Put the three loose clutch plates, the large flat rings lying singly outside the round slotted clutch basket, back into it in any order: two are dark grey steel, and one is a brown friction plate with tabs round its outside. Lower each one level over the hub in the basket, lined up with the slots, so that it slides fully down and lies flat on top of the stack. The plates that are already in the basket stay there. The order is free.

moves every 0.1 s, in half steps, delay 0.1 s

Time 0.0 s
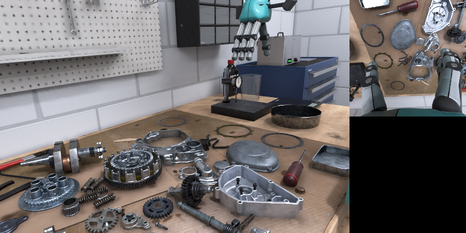C517 R549509409501600499428500430106t500436622i519562623m500562623r481562623

hold
R505506502t500503500i500496500m500496500r500496500
R513514508t500507500i500493500m500493500r500493500
R530528519500506500500t500510500i500490500m500490500r500490500
R547544530500516500500t500511499i500490499m500490499r500490499
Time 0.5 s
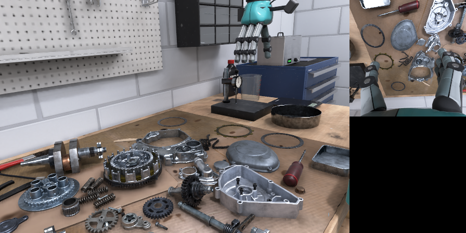C517 R551512410501600499428500431101t500441622i519557624m500557624r481557624

R563562539500528500500t500509499i500490499m500490499r500490499
R574574546502542499500t500508500i500490500m500490500r500490500
R578576546501552497500t500506500i500489500m500489500r500489500
R576574545501556497500t500506500i500489500m500489500r500489500
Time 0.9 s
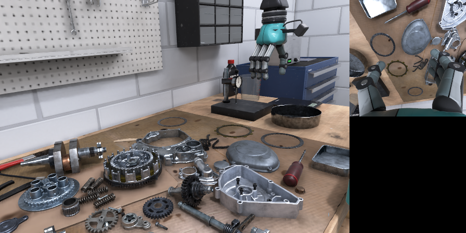C517 R567527419501600499411501455076t500452622i519543623m500543623r481543623

R573572544502556499500t500507500i500488500m500488500r500488500
R571570545502556499500t500508499i500488500m500488500r500488500
R571570545501556497500t500509499i500488500m500488500r500488500
R573574544501556497500t500510500i500488500m500488500r500488500
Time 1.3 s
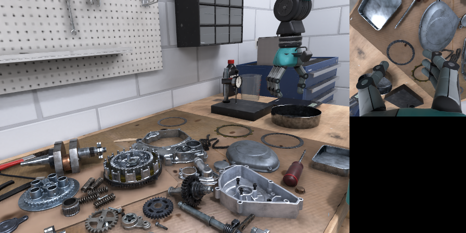C517 R581541427502600499400501491057t500458622i519531623m500531623r481531623

R570584541502554499500t500510500i500489500m500489500r500489500
R565594540502550499500t500510500i500495500m500495500r500495500
R555596534500538500500t500510500i500496500m500496500r500496500
R543590525500522500500t500511500
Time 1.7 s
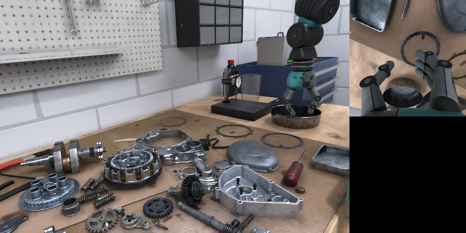C517 R597562437502600499405502531035t500470622i519520623m500520623r481520623

R529570517502510499500t500504500i500499500m500499500r500499500
R517546511t500508498i500494499m500494499r500494499
R508522506t500502500i500499500m500499500r500499500
R503508501t500505500
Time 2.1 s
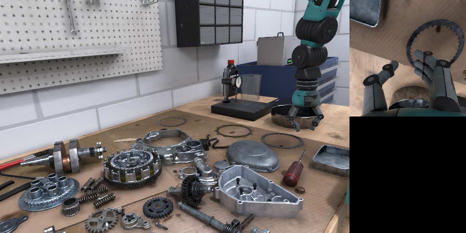C517 R602573439502600499407502536024t500477621i519516623m500516623r481516623

Rt500504500i500499500m500499500r500499500
Rt500514496i500494498m500494498r500494498
Rt500502500i500501500m500501500r500501500
R498504501
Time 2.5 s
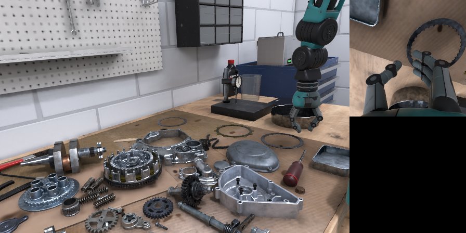C517 R602573439502600499407502536014t500485620i519514622m500514622r481514622

R499512503
R499526503
R497540503
R497542503
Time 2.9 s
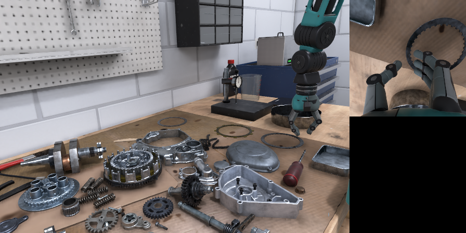C517 R601577439502600499407502536021t500482621i519517623m500517623r481517623

R499534503
R500524500
R500516500
R500512500
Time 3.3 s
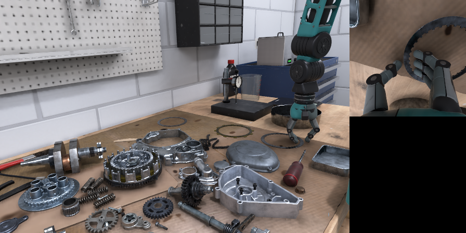C517 R601583440502600499407502536020t500481621i519517622m500517622r481517622

hold
Rm500502501
Ri500502502
R502510499r500502502
Rt500499501i500503502m500503502
R502508499r500503501
R502506499r500503501
Ri500504502m500504502
Rr500503501
hold
Rt500501500i500503502m500502501r500502501
Rt500505500i500497501m500497501r500497501
Rt500506500i500495500m500495500r500495500
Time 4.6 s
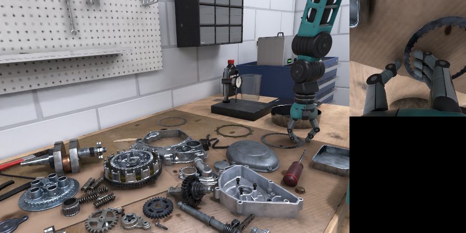C517 R601583440502600499407502536020t500481622i519516623m500517623r481517623

Rt500506500i500495500m500495500r500494500
Rt500506500i500495500m500494500r500494500
Rt500506500i500495500r500494500
Rt500506500i500495500m500494500r500494500
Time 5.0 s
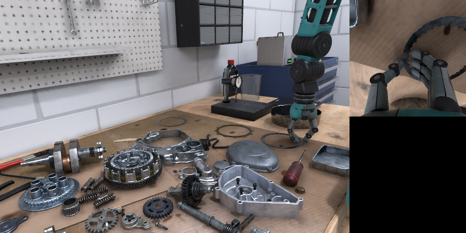C517 R601583440502600500407502536010t500487622i519513623m500512623r481511624

Rt500506500i500495500m500494500r500494500
Rt500507500i500495500m500494500r500494500
Rt500507499i500495500m500494500r500499499
Ri500495500
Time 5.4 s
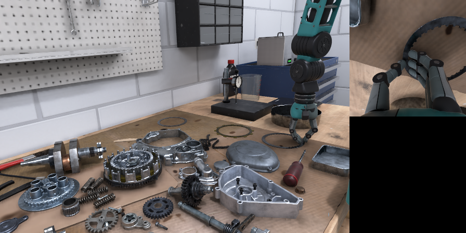C517 R601583440503600499407503536001t500490623i519508624m500505624r481507624

Rt500505498i500499499m500499499r500497499
Rt500508496i500497498m500497498r500494498
Rt500510496i500496498m500496498r500493499
Rt500510496r500493498
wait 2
Rt500512495i500494498m500496498r500492497
Rt500519490i500490496m500492496r500489495
R500504500t500525485i500487494m500489494r500485493
R500498500m500489494
R499490498
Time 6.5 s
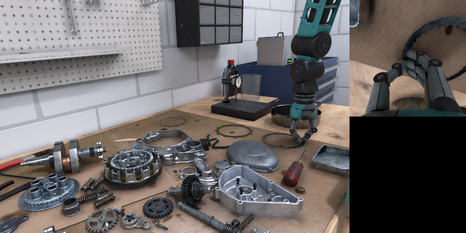C517 R601583440502600499407503536000t500492622i519507623m500503623r481506624

R499480498
R500468500
R500462500
R500468500
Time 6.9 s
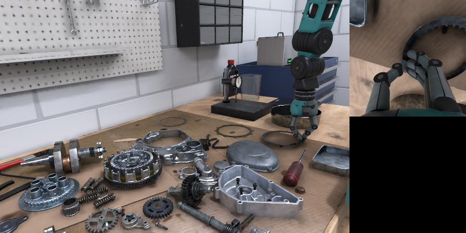C517 R601578440502600499407502536000t500492622i519507623m500504623r481506624

R500478500
R500488500
hold
hold
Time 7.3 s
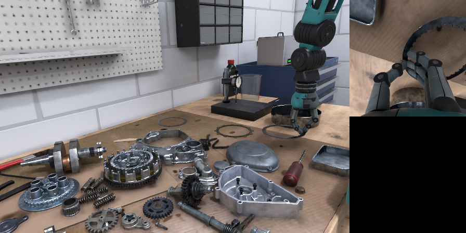C517 R601574440502600499407502536000t500492622i519507623m500504623r481506624

hold
R497490499
R493478498
R485460495
R473446490
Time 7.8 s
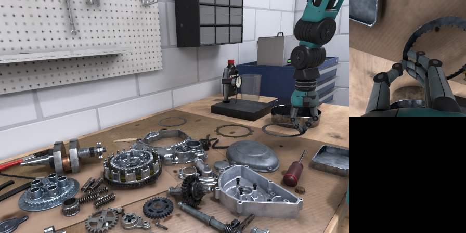C517 R600571439502600499407503536000t500492622i519507623m500504623r481507624

R451440482
R429446473
R413462465
R404478462
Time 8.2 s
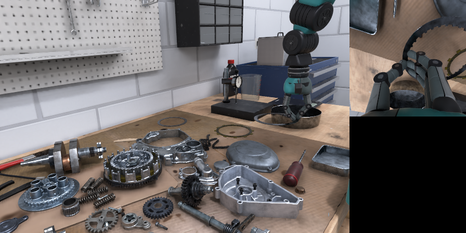C517 R588559435503600500407503536000t500492622i519507623m500504623r481507624

R401490461
R399498462500500500500
R401500461
R401500461500500500500
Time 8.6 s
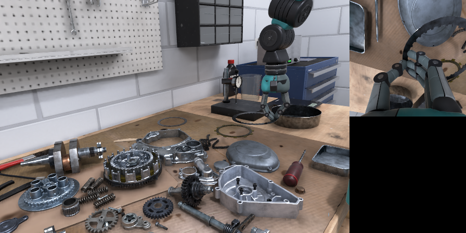C517 R567557427503600500407503536000t500492622i519507623m500504623r481507624

R401500461
R399500462500500500500
R399500462
R401498461500500500500
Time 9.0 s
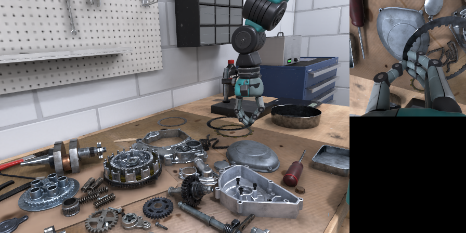C517 R548557420504600500407504536000t500492622i519507623m500504623r481507624

R401498461
R400500459500500500500
R401500461
R401500461500500500500
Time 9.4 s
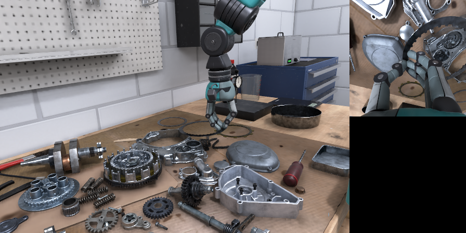C517 R526557412505600500407505536000t500492622i519507623m500504623r481507624

R401500461
R401500461500500500500
R401500461
R401502461500500500500
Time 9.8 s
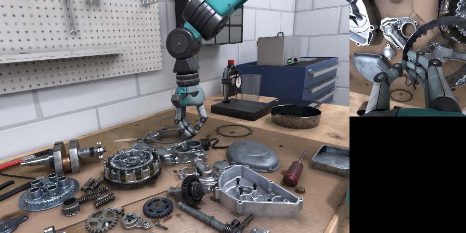C517 R502557403506600500407506536000t500492622i519507623m500504623r481507624

R402506463
R406512464
R421518469
R438522475
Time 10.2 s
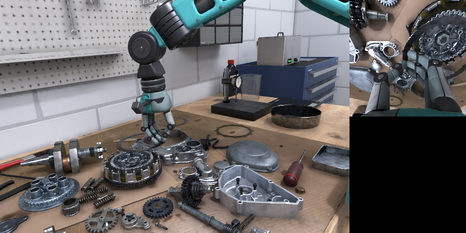C517 R484559396507600500407506536000t500492622i519507623m500504623r481507624

R459520485
R476514492
R490506495
hold
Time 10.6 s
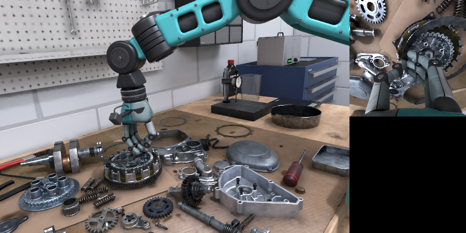C517 R474563393506600500407506536000t500492622i519507623m500504623r481507624

R500500500
hold
R501500502
R505502502
R512504504
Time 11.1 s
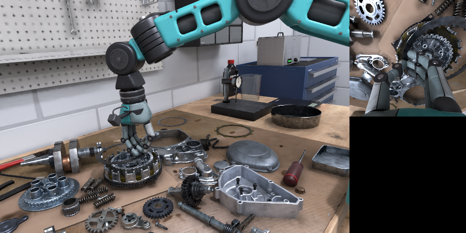C517 R474563392506600500407506536000t500492622i519507623m500504623r481507624

R519508506
R522510507500498500500
R517510505
R510510503
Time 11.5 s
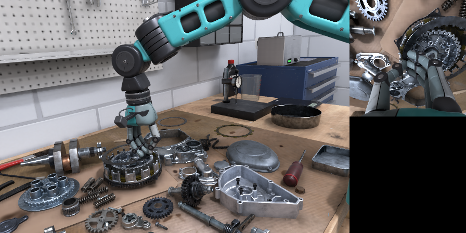C517 R478565393506600500406506535000t500492622i519507623m500504623r481507624

R504508501
hold
hold
hold
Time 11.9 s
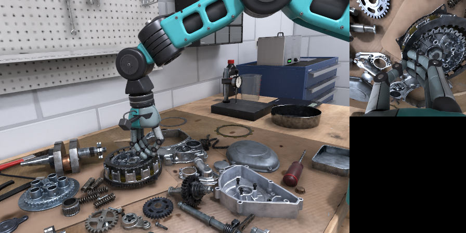C517 R479567394506600500406506535000t500492622i519507623m500504623r481507624

R501504504502500499500
R502508506
R501510504
R501508502
R501508502
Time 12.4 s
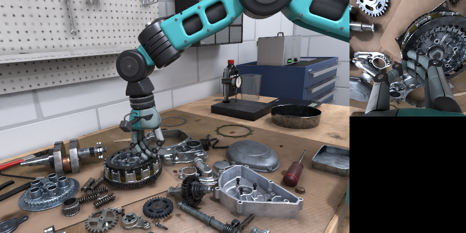C517 R479568394507600501406506535000t500492622i519507623m500504623r481507624

R498508501
R498508501
R500508500
hold
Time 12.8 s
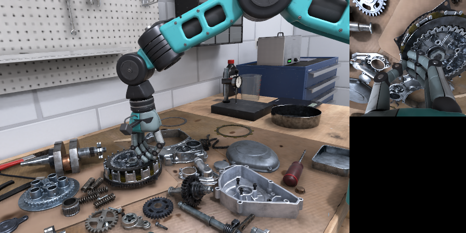C517 R479570395507600501406506535000t500492622i519507623m500504623r481507624

R502502499
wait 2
Rt500521487i500489495m500490495r500487493
Rt500509494i500498497m500500498r500497496
Rt500493499i500508500m500511500r500508499
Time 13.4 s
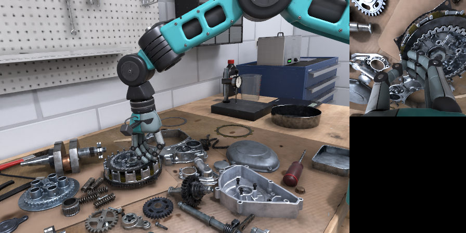C517 R479570395506600501406506535000t500492622i519508623m500504623r481507624

Rt500487500i500511500m500514500r500510499
Rt500485501i500512501m500513501r500512500
Rt500489501i500512501r500508500
Rt500495500i500510501r500504500
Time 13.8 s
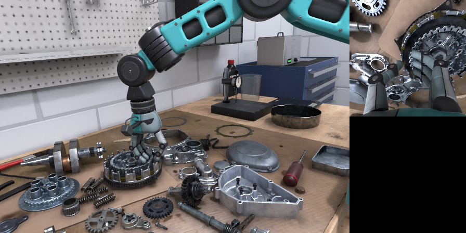C517 R479570394506600501406506535022t500481622i519516622m500518623r481518623

Ri500509501r500501500
Ri500501500
Ri500497500
hold
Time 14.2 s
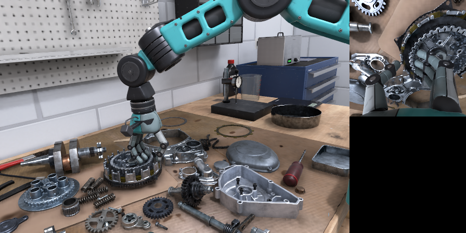C517 R479570394506600501406506535025t500479621i519522623m500519623r481519623

Ri500497500
hold
R503494501t500499500i500501500m500502500r500502500
R506484504
R517472517
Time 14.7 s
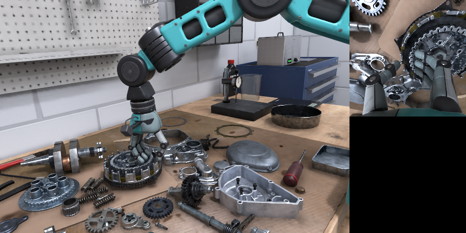C517 R480570394507600501406506535025t500479621i519519623m500519623r481519623

R535462532
R554460551500498500500
R572468565500496500500
R585480578500494500500
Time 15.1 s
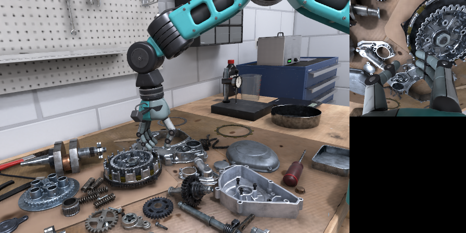C517 R489562403506600501406505534027t500478621i519521623m500521623r481521623

R590490580500494500500
R590496580500494500500
R589500581497492499500
R589500583497492499500
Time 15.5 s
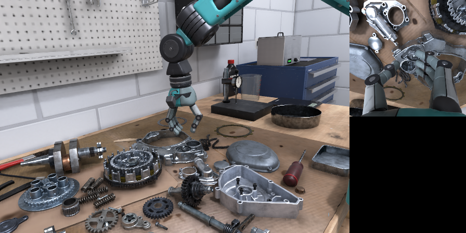C517 R508560419506600501405505529027t500478621i519521623m500521623r481521623

R589500583500492500500
R590500580500492500500
R590500580500492500500
R589500581500492500500
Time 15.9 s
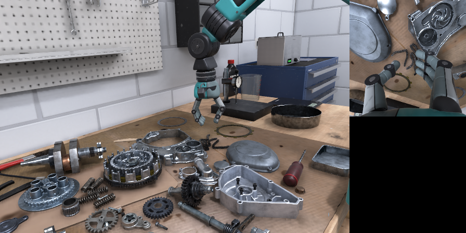C517 R528560437505600500403505523027t500478621i519521623m500521623r481521623

R589500581500492500500
R590502580499494498500
R589506581500494500500
R588516579500494500500
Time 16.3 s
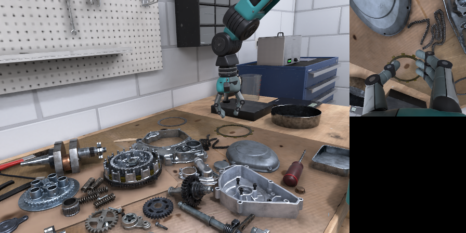C517 R545560452505600500402505519027t500478621i519521623m500521623r481521623

R585530578500496500500
R573546567
R556556550500498500500
R535552532
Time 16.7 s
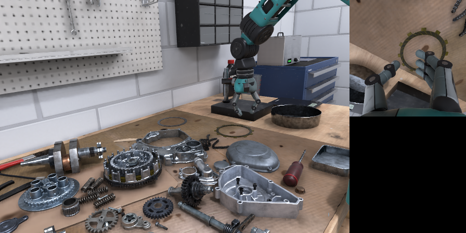C517 R563566467504600499401504516027t500478622i519521623m500521623r481521623

R519538519
R510524509
hold
hold
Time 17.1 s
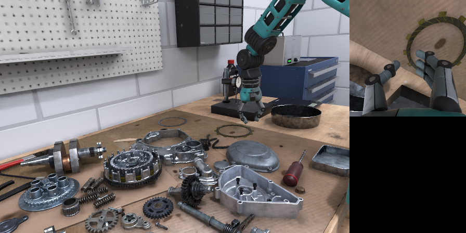C517 R568575472504600499401504515027t500478621i519521623m500521623r481521623

hold
hold
R499510498
R499522498
R499534498
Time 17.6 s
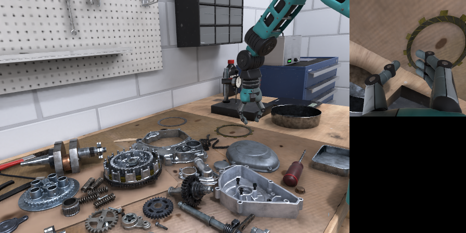C517 R568576472504600499401504515027t500478621i519521623m500521623r481521623

R501536497
R499528498
R500518500
R500508500
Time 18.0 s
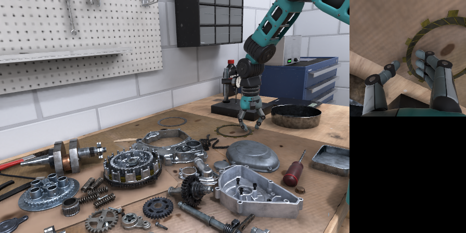C517 R568583472504600499401504515027t500478621i519521623m500521623r481521623

hold
hold
R500504500
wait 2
Rt500501500i500499500m500499500r500499500
Rt500504500i500496500m500496500r500495500
R502504499
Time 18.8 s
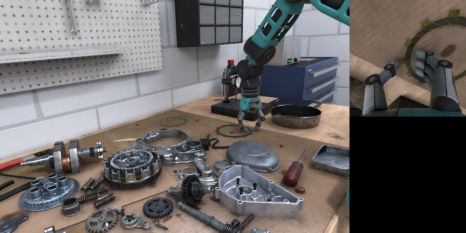C517 R568583472504600499401504515027t500479621i519520623m500520623r481520623

Rt500504500i500496500m500496500r500495500
R502504499t500504500i500496500m500496500r500495500
Rt500504500i500496500m500496500r500495500
Rt500504500m500496500r500495500
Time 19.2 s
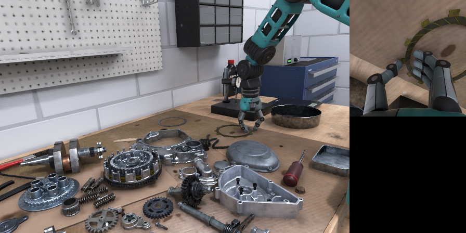C517 R568583472504600499401504515018t500483621i519517623m500517623r481515623

Rt500504500i500496500m500496500r500495500
Rt500504500m500496500r500495500
R502504499t500504500i500496500m500496500r500495500
Rt500504500i500496500m500496500r500501500
Rt500504500i500496500m500496500
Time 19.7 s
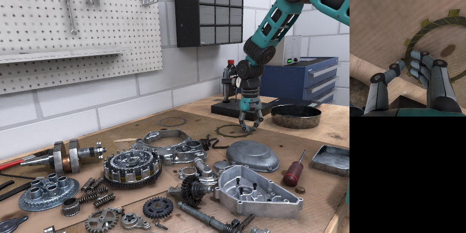C517 R568583472504600500401504515008t500488621i519512623m500511623r481510623

Rt500504500i500499500m500496500
Rt500499500i500501500m500496500
Rt500499500m500495500
Rt500503499i500498500m500499500r500498500
Rt500507498i500497499m500498499r500497499
Rt500508497i500496499
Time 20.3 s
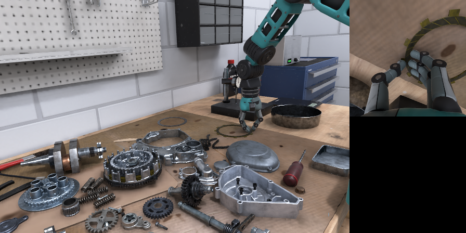C517 R568583472504600500401504515003t500489622i519512623m500508623r481511623

Rt500508497r500496499
Rm500497499
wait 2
Rt500511495i500495498m500495498r500495498
Rt500512494i500494498
R500500500t500513494m500495498r500494498
R500494500t500514493m500494497r500493497
R500486500t500515493i500493497
R500480500
R500470500
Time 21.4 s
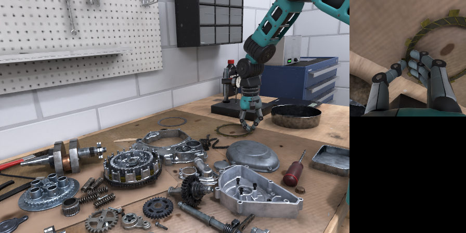C517 R568582472504600499401504515002t500490622i519512623m500508623r481511623

R500462500
R499466498
R500478500
R500490500
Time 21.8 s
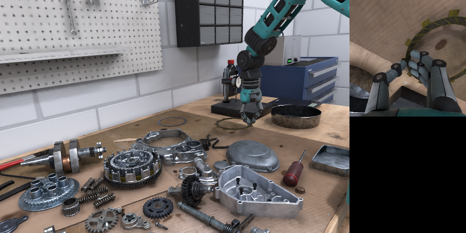C517 R568574472504600499401504515002t500490622i519512623m500508623r481511623

hold
hold
hold
R499490498
R496478495
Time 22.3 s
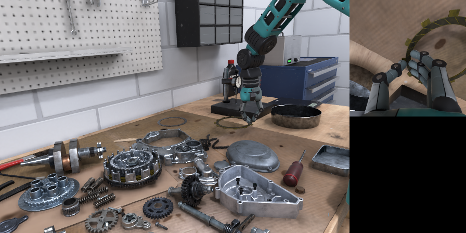C517 R568573472504600499401504515002t500490622i519512623m500508623r481511623

R487458488
R477444478
R459438464
R441446447
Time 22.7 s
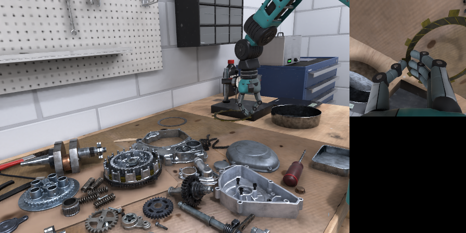C517 R564564468504600499401504515002t500490622i519512623m500508623r481511623

R428464435
R422482430499500498500
R419492427
R419498427
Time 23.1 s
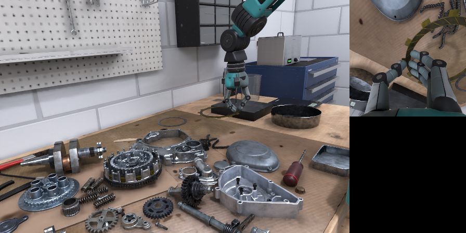C517 R549558455506600499401506515002t500490622i519512623m500508623r481511623

R419500427
R419500427
R419500427
R419500429
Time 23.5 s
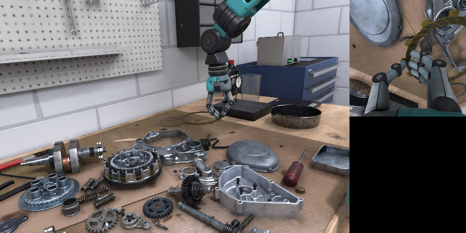C517 R529557437506600500401506515002t500490622i519512623m500508623r481511623

R419500427500500500500
R419500427
R419500427
R419500427
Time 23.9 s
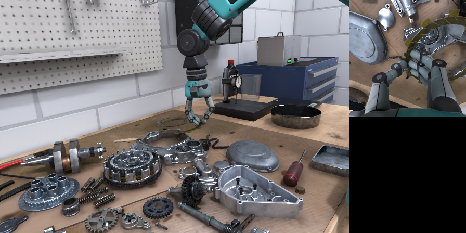C517 R511557422506600500401506515002t500490622i519512623m500508623r481511623

R419500427499500498500
R419504429
R421510428
R424518431
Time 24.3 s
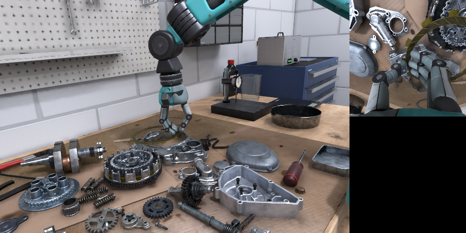C517 R493558407508600500401508515002t500490622i519512623m500508623r481511623

R437528444
R453532457
R469528473
R484520485
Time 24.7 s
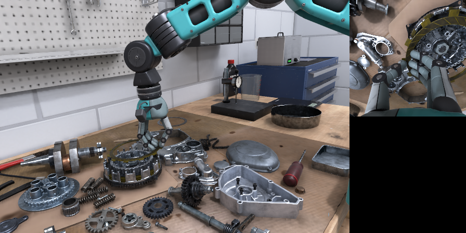C517 R483565397508600500401508515002t500490622i519512623m500508623r481511623

R494510494
hold
hold
hold
R497504503
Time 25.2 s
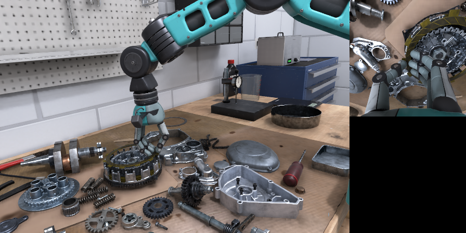C517 R482566396508600500401507515002t500490622i519512623m500508623r481511623

R496510506
R498512505
R499510503
R500508500
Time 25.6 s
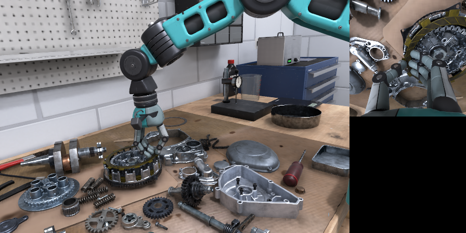C517 R481568397508600500401507515002t500490622i519512623m500508623r481511623

R500508500
R500508500
R498508501
hold
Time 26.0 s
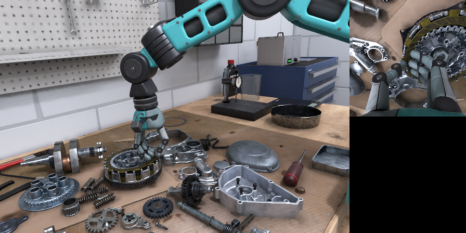C517 R481570397508600500401508515002t500490622i519512623m500508623r481511623

hold
R500500500
hold
Rt500515492i500492497m500493497r500492497
Rt500509495i500495498m500497498r500496498
Rt500498499i500502500m500505500r500503500
Rt500490500i500506500m500510500r500508500
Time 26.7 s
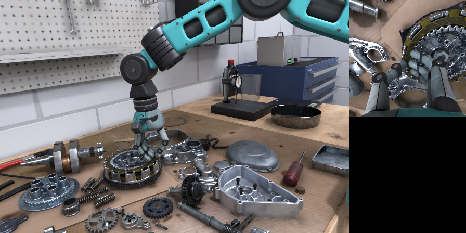C517 R481570397508600500401507515002t500490622i519512623m500508623r481511623

Rt500488501i500507500m500511501r500508500
Rt500490501
Rt500495500
Rt500498500i500501500r500501500
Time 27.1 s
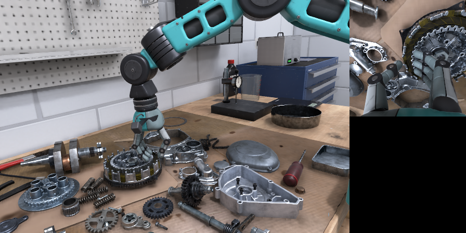C517 R481570397507600500401507515022t500481622i519518623m500518623r481519623

hold
hold
R499488504t500504500i500497500m500496500r500497500
R501472510t500505500i500495500m500495500r500495500
R503452531499508504500t500505500m500494500r500495500
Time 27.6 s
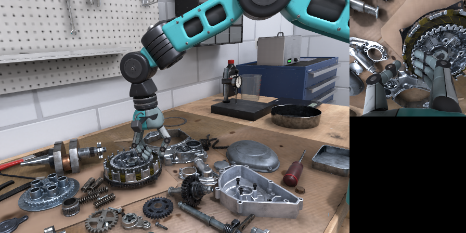C517 R481568398507600500401507515021t500481622i519518623m500518623r481518623

R506440553499516509500t500505500i500495500m500495500r500495500
R509444579500528513500t500501500i500499500m500499500r500499500
R508460595500538517500t500506498i500497499m500496499r500497499
R511478607500548519500t500502500i500498500m500498500r500498500
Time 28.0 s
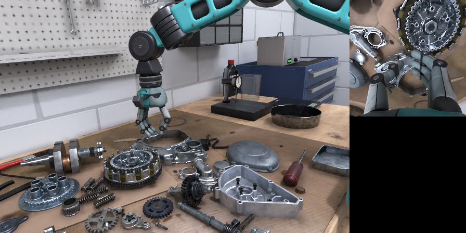C517 R483556414498600499406498534012t500486621i519513623m500513623r481513623

R511490607499552522500t500505498i500498499m500497499r500497499
R511498602500552523500t500500501i500500501m500499500r500500501
R510498598501552525500t500502500i500499500m500498500r500499500
R510500594500554523500t500506498i500497499m500496499r500497499
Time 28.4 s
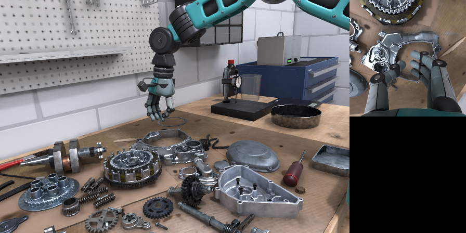C517 R485555436482598503427484567007t500489621i519512623m500510623r481512623

R510500592502554523500t500499500i500499500m500501500r500499500
R509500590502554523500t500498501
R509500590502554525500
R509502590501552525500
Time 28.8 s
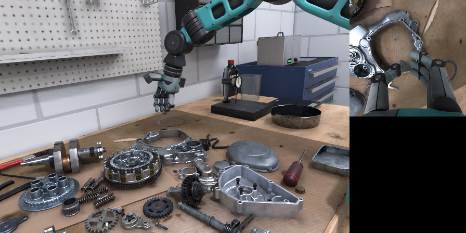C517 R487555456469594515464474589007t500489621i519511623m500511623r481511623

R509502590500552523500
R508500595500554523500t500499500
R508500599502554523500
R509506603502550523500
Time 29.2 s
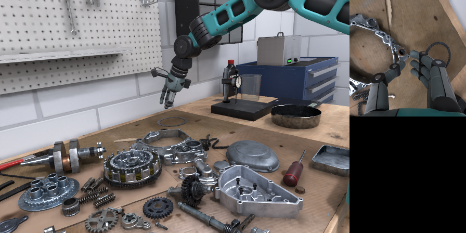C517 R488555473462588527500471596008t500488622i519511623m500511623r481511623

R510514605502548523500
R509526603501544521500
R507540597502536516500
R506556581501522508500
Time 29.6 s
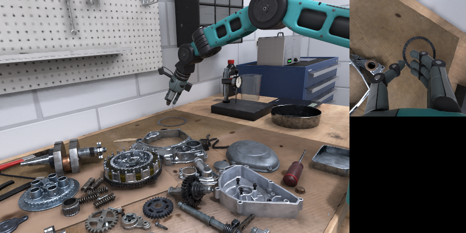C517 R491560499461582542540474588009t500488622i519511623m500511623r481511623

R503564563501508504500
R503556539
R503538520
R498516507
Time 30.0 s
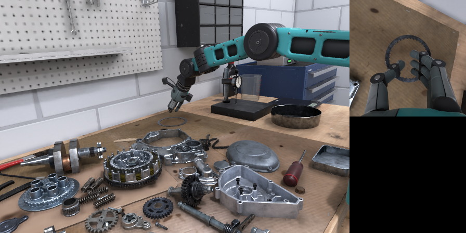C517 R492571507461581544543474586009t500488622i519511623m500511623r481511623

hold
R500500500
hold
hold
R501506497
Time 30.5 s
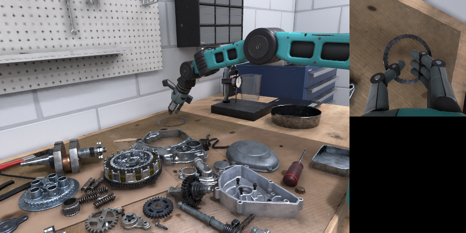C517 R492572508461581544543474586009t500488622i519511623m500511623r481511623

R503516497
R506530494497500497500
R509542490494502494500
R511544490493502492500
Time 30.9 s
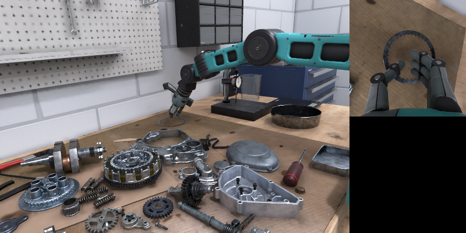C517 R493578507463583542543475587009t500488622i519511623m500511623r481511623

R512538487491500493500
R522524479485500488500
R532510470481500481500
R540510462477500478500
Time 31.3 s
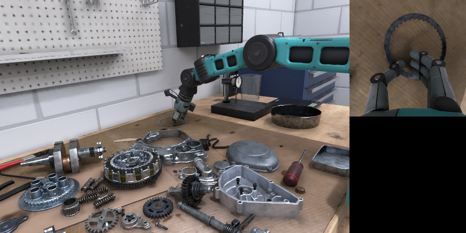C517 R497583503470589534541480589009t500488622i519511623m500511623r481512623

R542510462475500479500
R542510464475500479500
R540510462478500480500
R542510462485500486500r500498500
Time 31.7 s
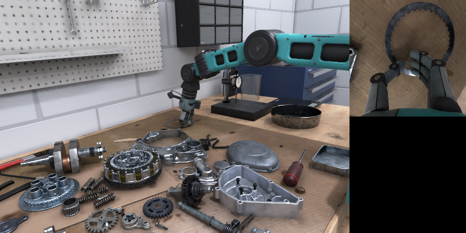C517 R505583496482596521539487591009t500488622i519511623m500511623r481512623

R543510461
R543508461
R540508462
R530508470r500499501
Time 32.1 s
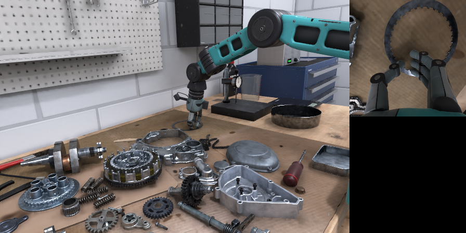C517 R513583488486598517538490592009t500488622i519511623m500511623r481511622

R520508480
R510506488
R506504494
R501498497
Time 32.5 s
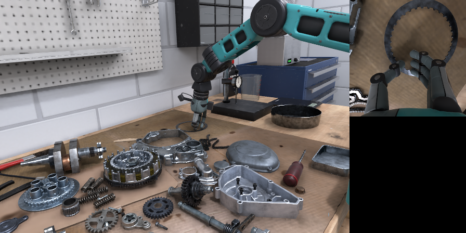C517 R516583484486598517538490592009t500488622i519511623m500511623r481511623

R500492500497498499500
R500484500497488497500
R503482501498474494500r500501500
R504482501497462492500
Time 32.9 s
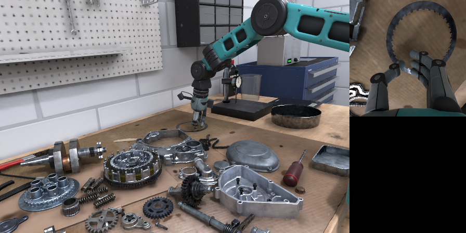C517 R517581484487598514532491594009t500488622i519511623m500511623r481510623

R506486500497452491500
R508488497497448491500
R508490497496448489500
R508492499494448489500
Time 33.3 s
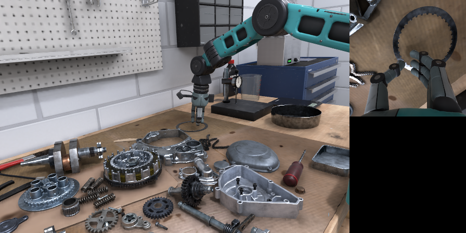C517 R518578484491599507492493599009t500488622i519511623m500511623r481511623

R508492499494448489500
R509492497497448491500
R509494495497448491500
R509494497496450489500
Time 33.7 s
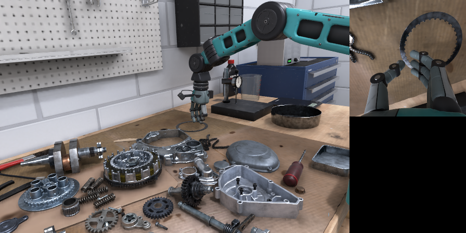C517 R520576483496600501459497591009t500488622i519511623m500511623r481511623

R509494497497458491500
R508494497498472494500
R506496498499484496500
R504498499499492498500
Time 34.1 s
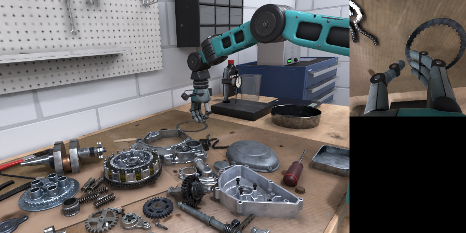C517 R522575482501600498435502576009t500488622i519511623m500511623r481511623

hold
R500500500
hold
R500502500t500498500i500502500m500502500r500502500
R499512503500502500500t500494500i500505500m500505500r500505500
R499524503500504500500t500493500i500507500m500506500r500506500
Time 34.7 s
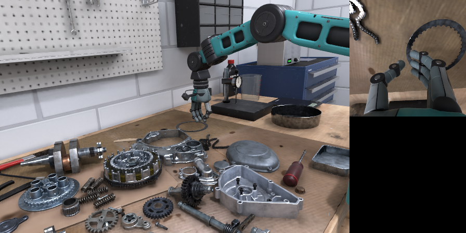C517 R522575482502600498434502575009t500487622i519511623m500512623r481512623

R499536503500506500500i500505500
R499540503500506500500t500497500
R498532501500504500500
R498520501m500501500
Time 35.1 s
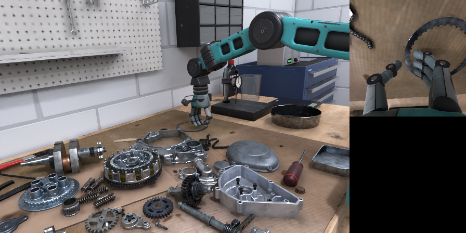C517 R522583483502600498438503578021t500481622i519517623m500517623r481517623

hold
R500506500
Rr500502500
hold
Ri500502501m500502501r500503501
R502506499
hold
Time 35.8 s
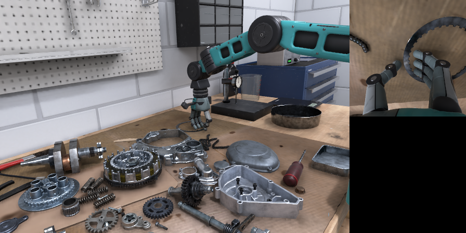C517 R522584483501600498438502578021t500481622i519517623m500517623r481517623

R502508499
Ri500502501m500502501r500503501
Ri500503501
Rm500503501
Rt500501500i500500501m500500501r500500501
Rt500505500i500496500m500496500r500496500
hold
Rt500505500i500495500m500495500r500495500
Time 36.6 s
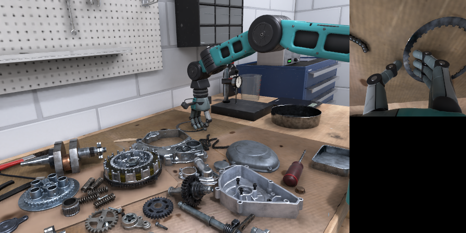C517 R522584483501600499438502578017t500483622i519515623m500515623r481515623

Rt500505500r500495500
Rt500505500i500496500m500496500
Rt500505500i500495500m500495500r500495500
Rt500505500r500495500
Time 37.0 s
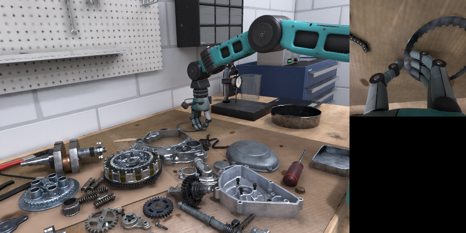C517 R522584483501600498438502578009t500486622i519511623m500511623r481510623

R500508500t500506500i500495500m500495500r500495500
Ri500495500m500495500r500495500
Rt500507499i500495500m500495500r500495500
Rt500507499i500496500m500496500
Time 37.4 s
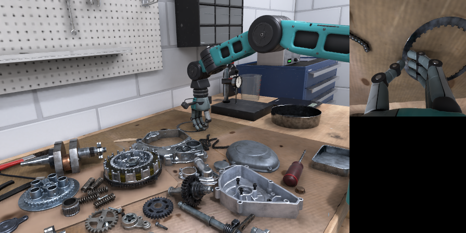C517 R522584483502600498438503578003t500488623i519506623m500506623r481506623

Rt500507499i500499500r500499500
Rt500503498i500498499m500499499r500498499
Rt500507497i500496498m500498499r500496498
Rt500509495i500495497m500497498r500495497
Rt500509496i500495498r500495498
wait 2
Rt500515493i500492497m500495498r500492497
Rt500522487i500488494m500491495r500488494
R500504500t500524486i500487494m500490495r500486494
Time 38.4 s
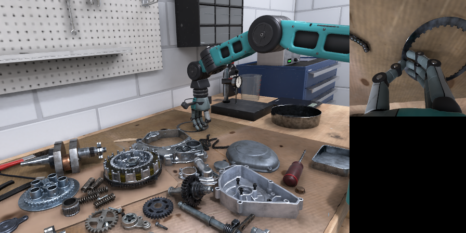C517 R522584483502600498438502578000t500490622i519505623m500501622r481505623

R500498500i500487493r500486493
R500490500
R500480500
R500468500
R500462500
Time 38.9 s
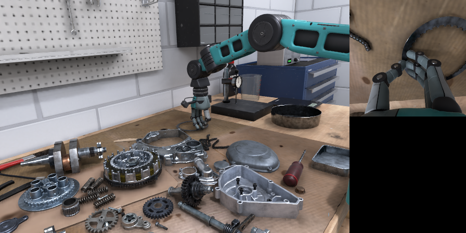C517 R522582483502600498438502578000t500491622i519506623m500501622r481505624

R500466500
R502478499
R500488500
hold
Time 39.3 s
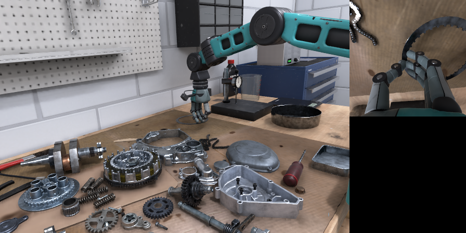C517 R522575483502600498438502578000t500491622i519506623m500501622r481506624

hold
hold
R499492496
R498480494
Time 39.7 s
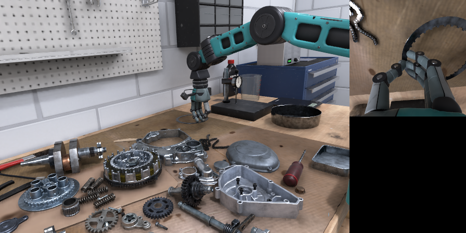C517 R522575483502600498438503578000t500491622i519506623m500501622r481506624

R493460487
R490444478
R479438459
R470442439
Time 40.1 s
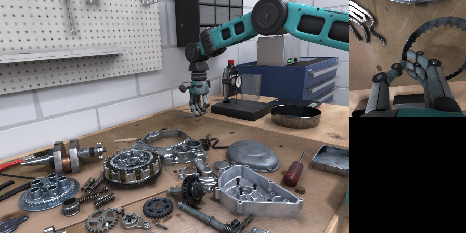C517 R520565479502600498438502578000t500491622i519506623m500501622r481506624

R461458421
R457474411
R454488408499500498500
R454496408
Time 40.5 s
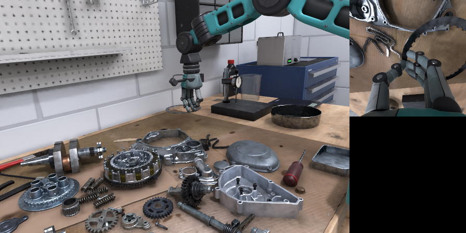C517 R510557460502600498438503578000t500491622i519506623m500501622r481506624

R454500406
R454500406498502501500
R454500406
R454500408499500498500
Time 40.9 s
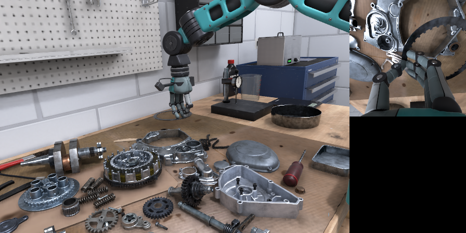C517 R501557442503600498438504579000t500491622i519506623m500501622r481506624

R454500406
R454500406
R454498406
R454500406
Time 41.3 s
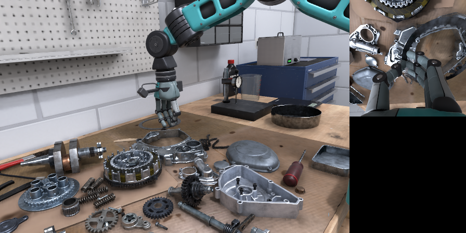C517 R490557420504600498438504578000t500491622i519506623m500501622r481506624

R454502408
R454506408
R457512409
R459522415497500499500
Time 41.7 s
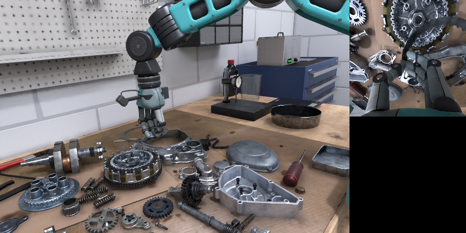C517 R480559400504600498438504578000t500491622i519506623m500501622r481506624

R467528431
R475532449
R484526467
R489520483501500502500
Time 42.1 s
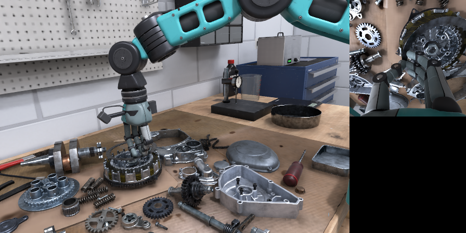C517 R474564389505600497438505578000t500491622i519506623m500501622r481506624

hold
hold
hold
R500500500
hold
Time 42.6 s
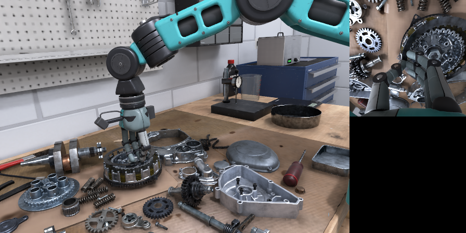C517 R473566388504600497438505579000t500491622i519506623m500501622r481506624

R503506503
R506510506
R506510504
R503508501501500497500
R500508500
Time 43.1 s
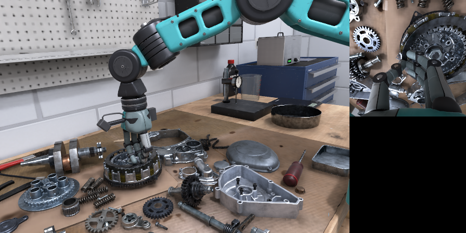C517 R474568388504600497438505579000t500491622i519506623m500501622r481506624

R500508500500500500500
R501508502
R501508502
R500506500
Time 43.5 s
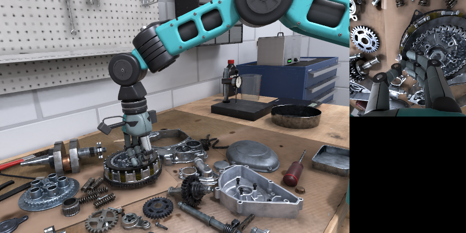C517 R475570388505600497438505579000t500491622i519505623m500501622r481505624

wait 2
R501502497
R501502496
hold
R499502496
R499502498
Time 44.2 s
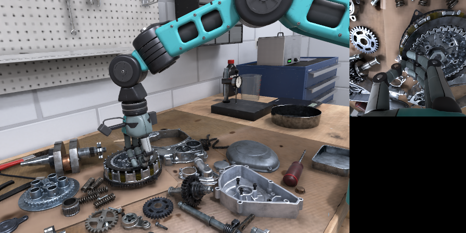C517 R474570388504600497438505579000t500491622i519506623m500501622r481506624

R500502500
hold
R502502499
hold
R501502497
hold
R499502498
hold
R501502497
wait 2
R504502499
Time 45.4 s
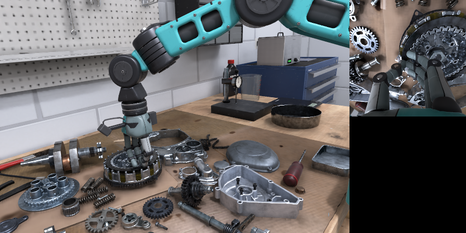C517 R474570388504600497439505579000t500491622i519506623m500501622r481506624

hold
R502502499
R500502500
R501502502
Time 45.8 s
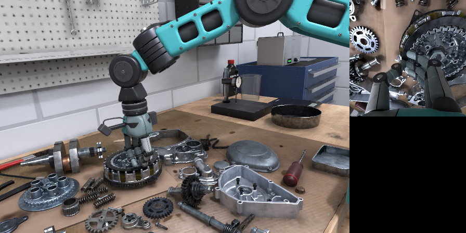C517 R474570388504600497438505579000t500491622i519506623m500501622r481506624

hold
R503502503
hold
R502502499
R501502497
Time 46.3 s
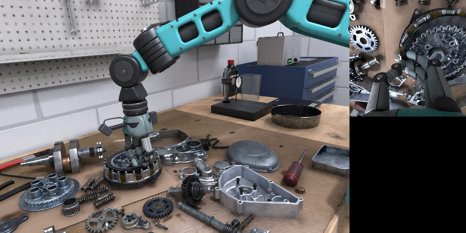C517 R475570389504600497438505578000t500491622i519506623m500501622r481506624

hold
R500502500
hold
R501502497
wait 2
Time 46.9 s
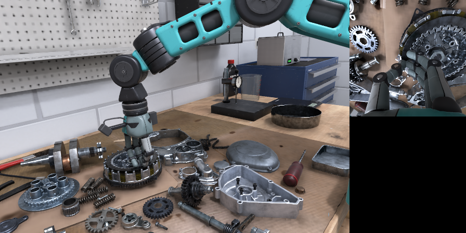C517 R475570388504600497438505579000t500491622i519506623m500501622r481506624

R503502497
R502502495500498500500
R501502496
R499500496
R497502499
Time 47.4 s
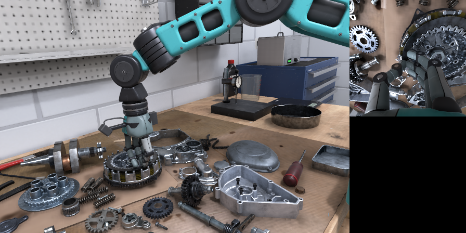C517 R475570388504600497438505578000t500491622i519506623m500502622r481506624

R499502503
R503502501
hold
R502502499
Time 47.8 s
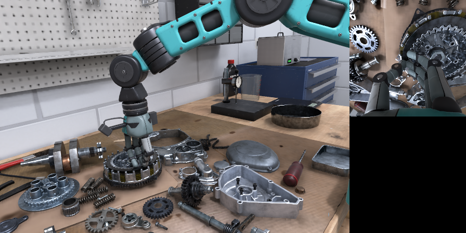C517 R475570388504600497438505578000t500491622i519506623m500502622r481506624

R501502497
hold
R499502498
R500502500499498498500
R502502499
R499502498500500500500
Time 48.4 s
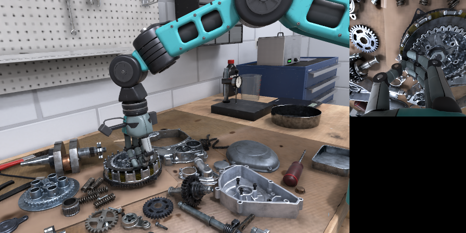C517 R475570388505600497437505578000t500491622i519506623m500502622r481506624

R499502496500504500500
R499502498
R502502499500498500500
hold
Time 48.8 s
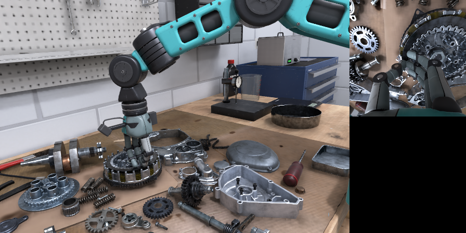C517 R475570388505600497438505578000t500491622i519506623m500502622r481506624

R501502497
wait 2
Rt500520488i500488494m500493496r500487493
Rt500508495i500498498m500503499r500497497
Rt500494500i500509500m500512501r500509499
Rt500488500i500512500m500512501r500511499
Rt500485501i500513500m500513501r500513500
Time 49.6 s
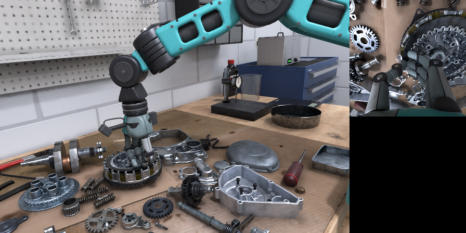C517 R475570388505600497438505578000t500492621i519508623m500506622r481508623

Rt500487501i500512501m500509501r500508501
Rt500494501i500510501
Rt500499500i500506500r500502500
Ri500499500
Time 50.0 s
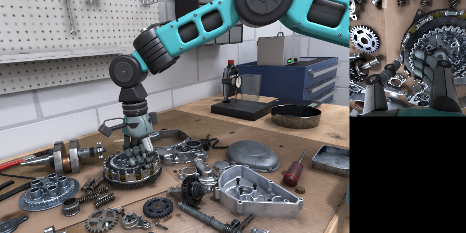C517 R475570388505600497438505578025t500478622i519522623m500518623r481518623

Ri500497500r500503500
Ri500496500r500503501
Rr500502501
Rr500500501
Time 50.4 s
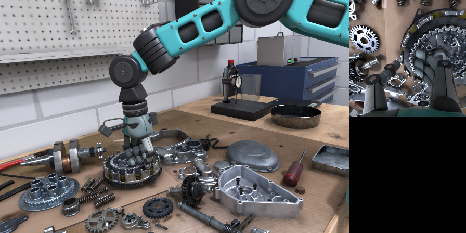C517 R475571388505600497438505578025t500479622i519520623m500519623r481520623

R502496499t500496500i500504500m500504500r500503500
R502488499t500493500i500508500m500508500r500506500
R502474499t500490500i500511500m500511500r500510499
R502458499t500488500i500511500m500512500r500511500
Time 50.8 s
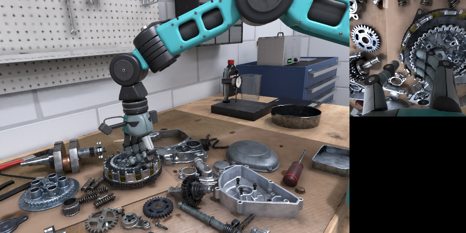C517 R475569388505600497438505578033t500475622i519524623m500524623r481524624

R510440499t500487500i500512500m500512500r500512500
R520424497
R530418494
R538420493
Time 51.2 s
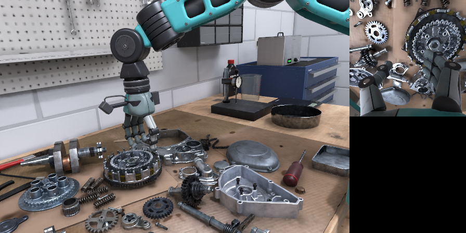C517 R479553387504600497438505578059t500463622i519537623m500536623r481536624

R538428493
R534440494
R526458495
R518472496
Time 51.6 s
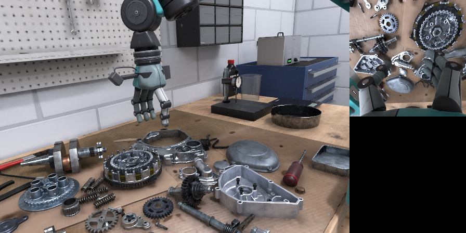C517 R486540386504600497438505578061t500461622i519537623m500537623r481537623

R509486497
R504494499
hold
hold
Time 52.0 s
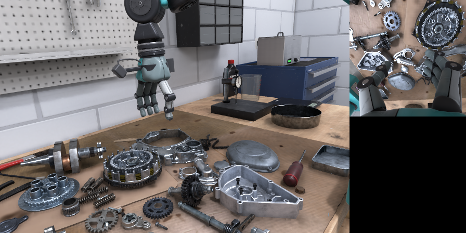C517 R487538385505600497437505578061t500461622i519537623m500537623r481537623

hold
hold
hold
hold
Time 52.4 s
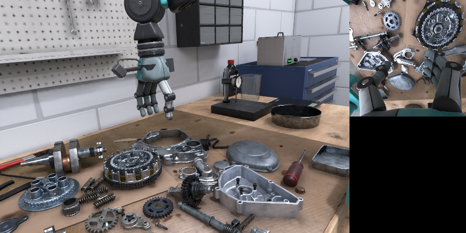C517 R487538385505600497438505578061t500461622i519537623m500537623r481537623

hold
hold
hold
hold
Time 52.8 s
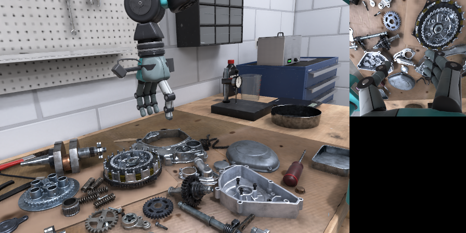C517 R487538385505600497438505578061t500461622i519537623m500537623r481537623

done
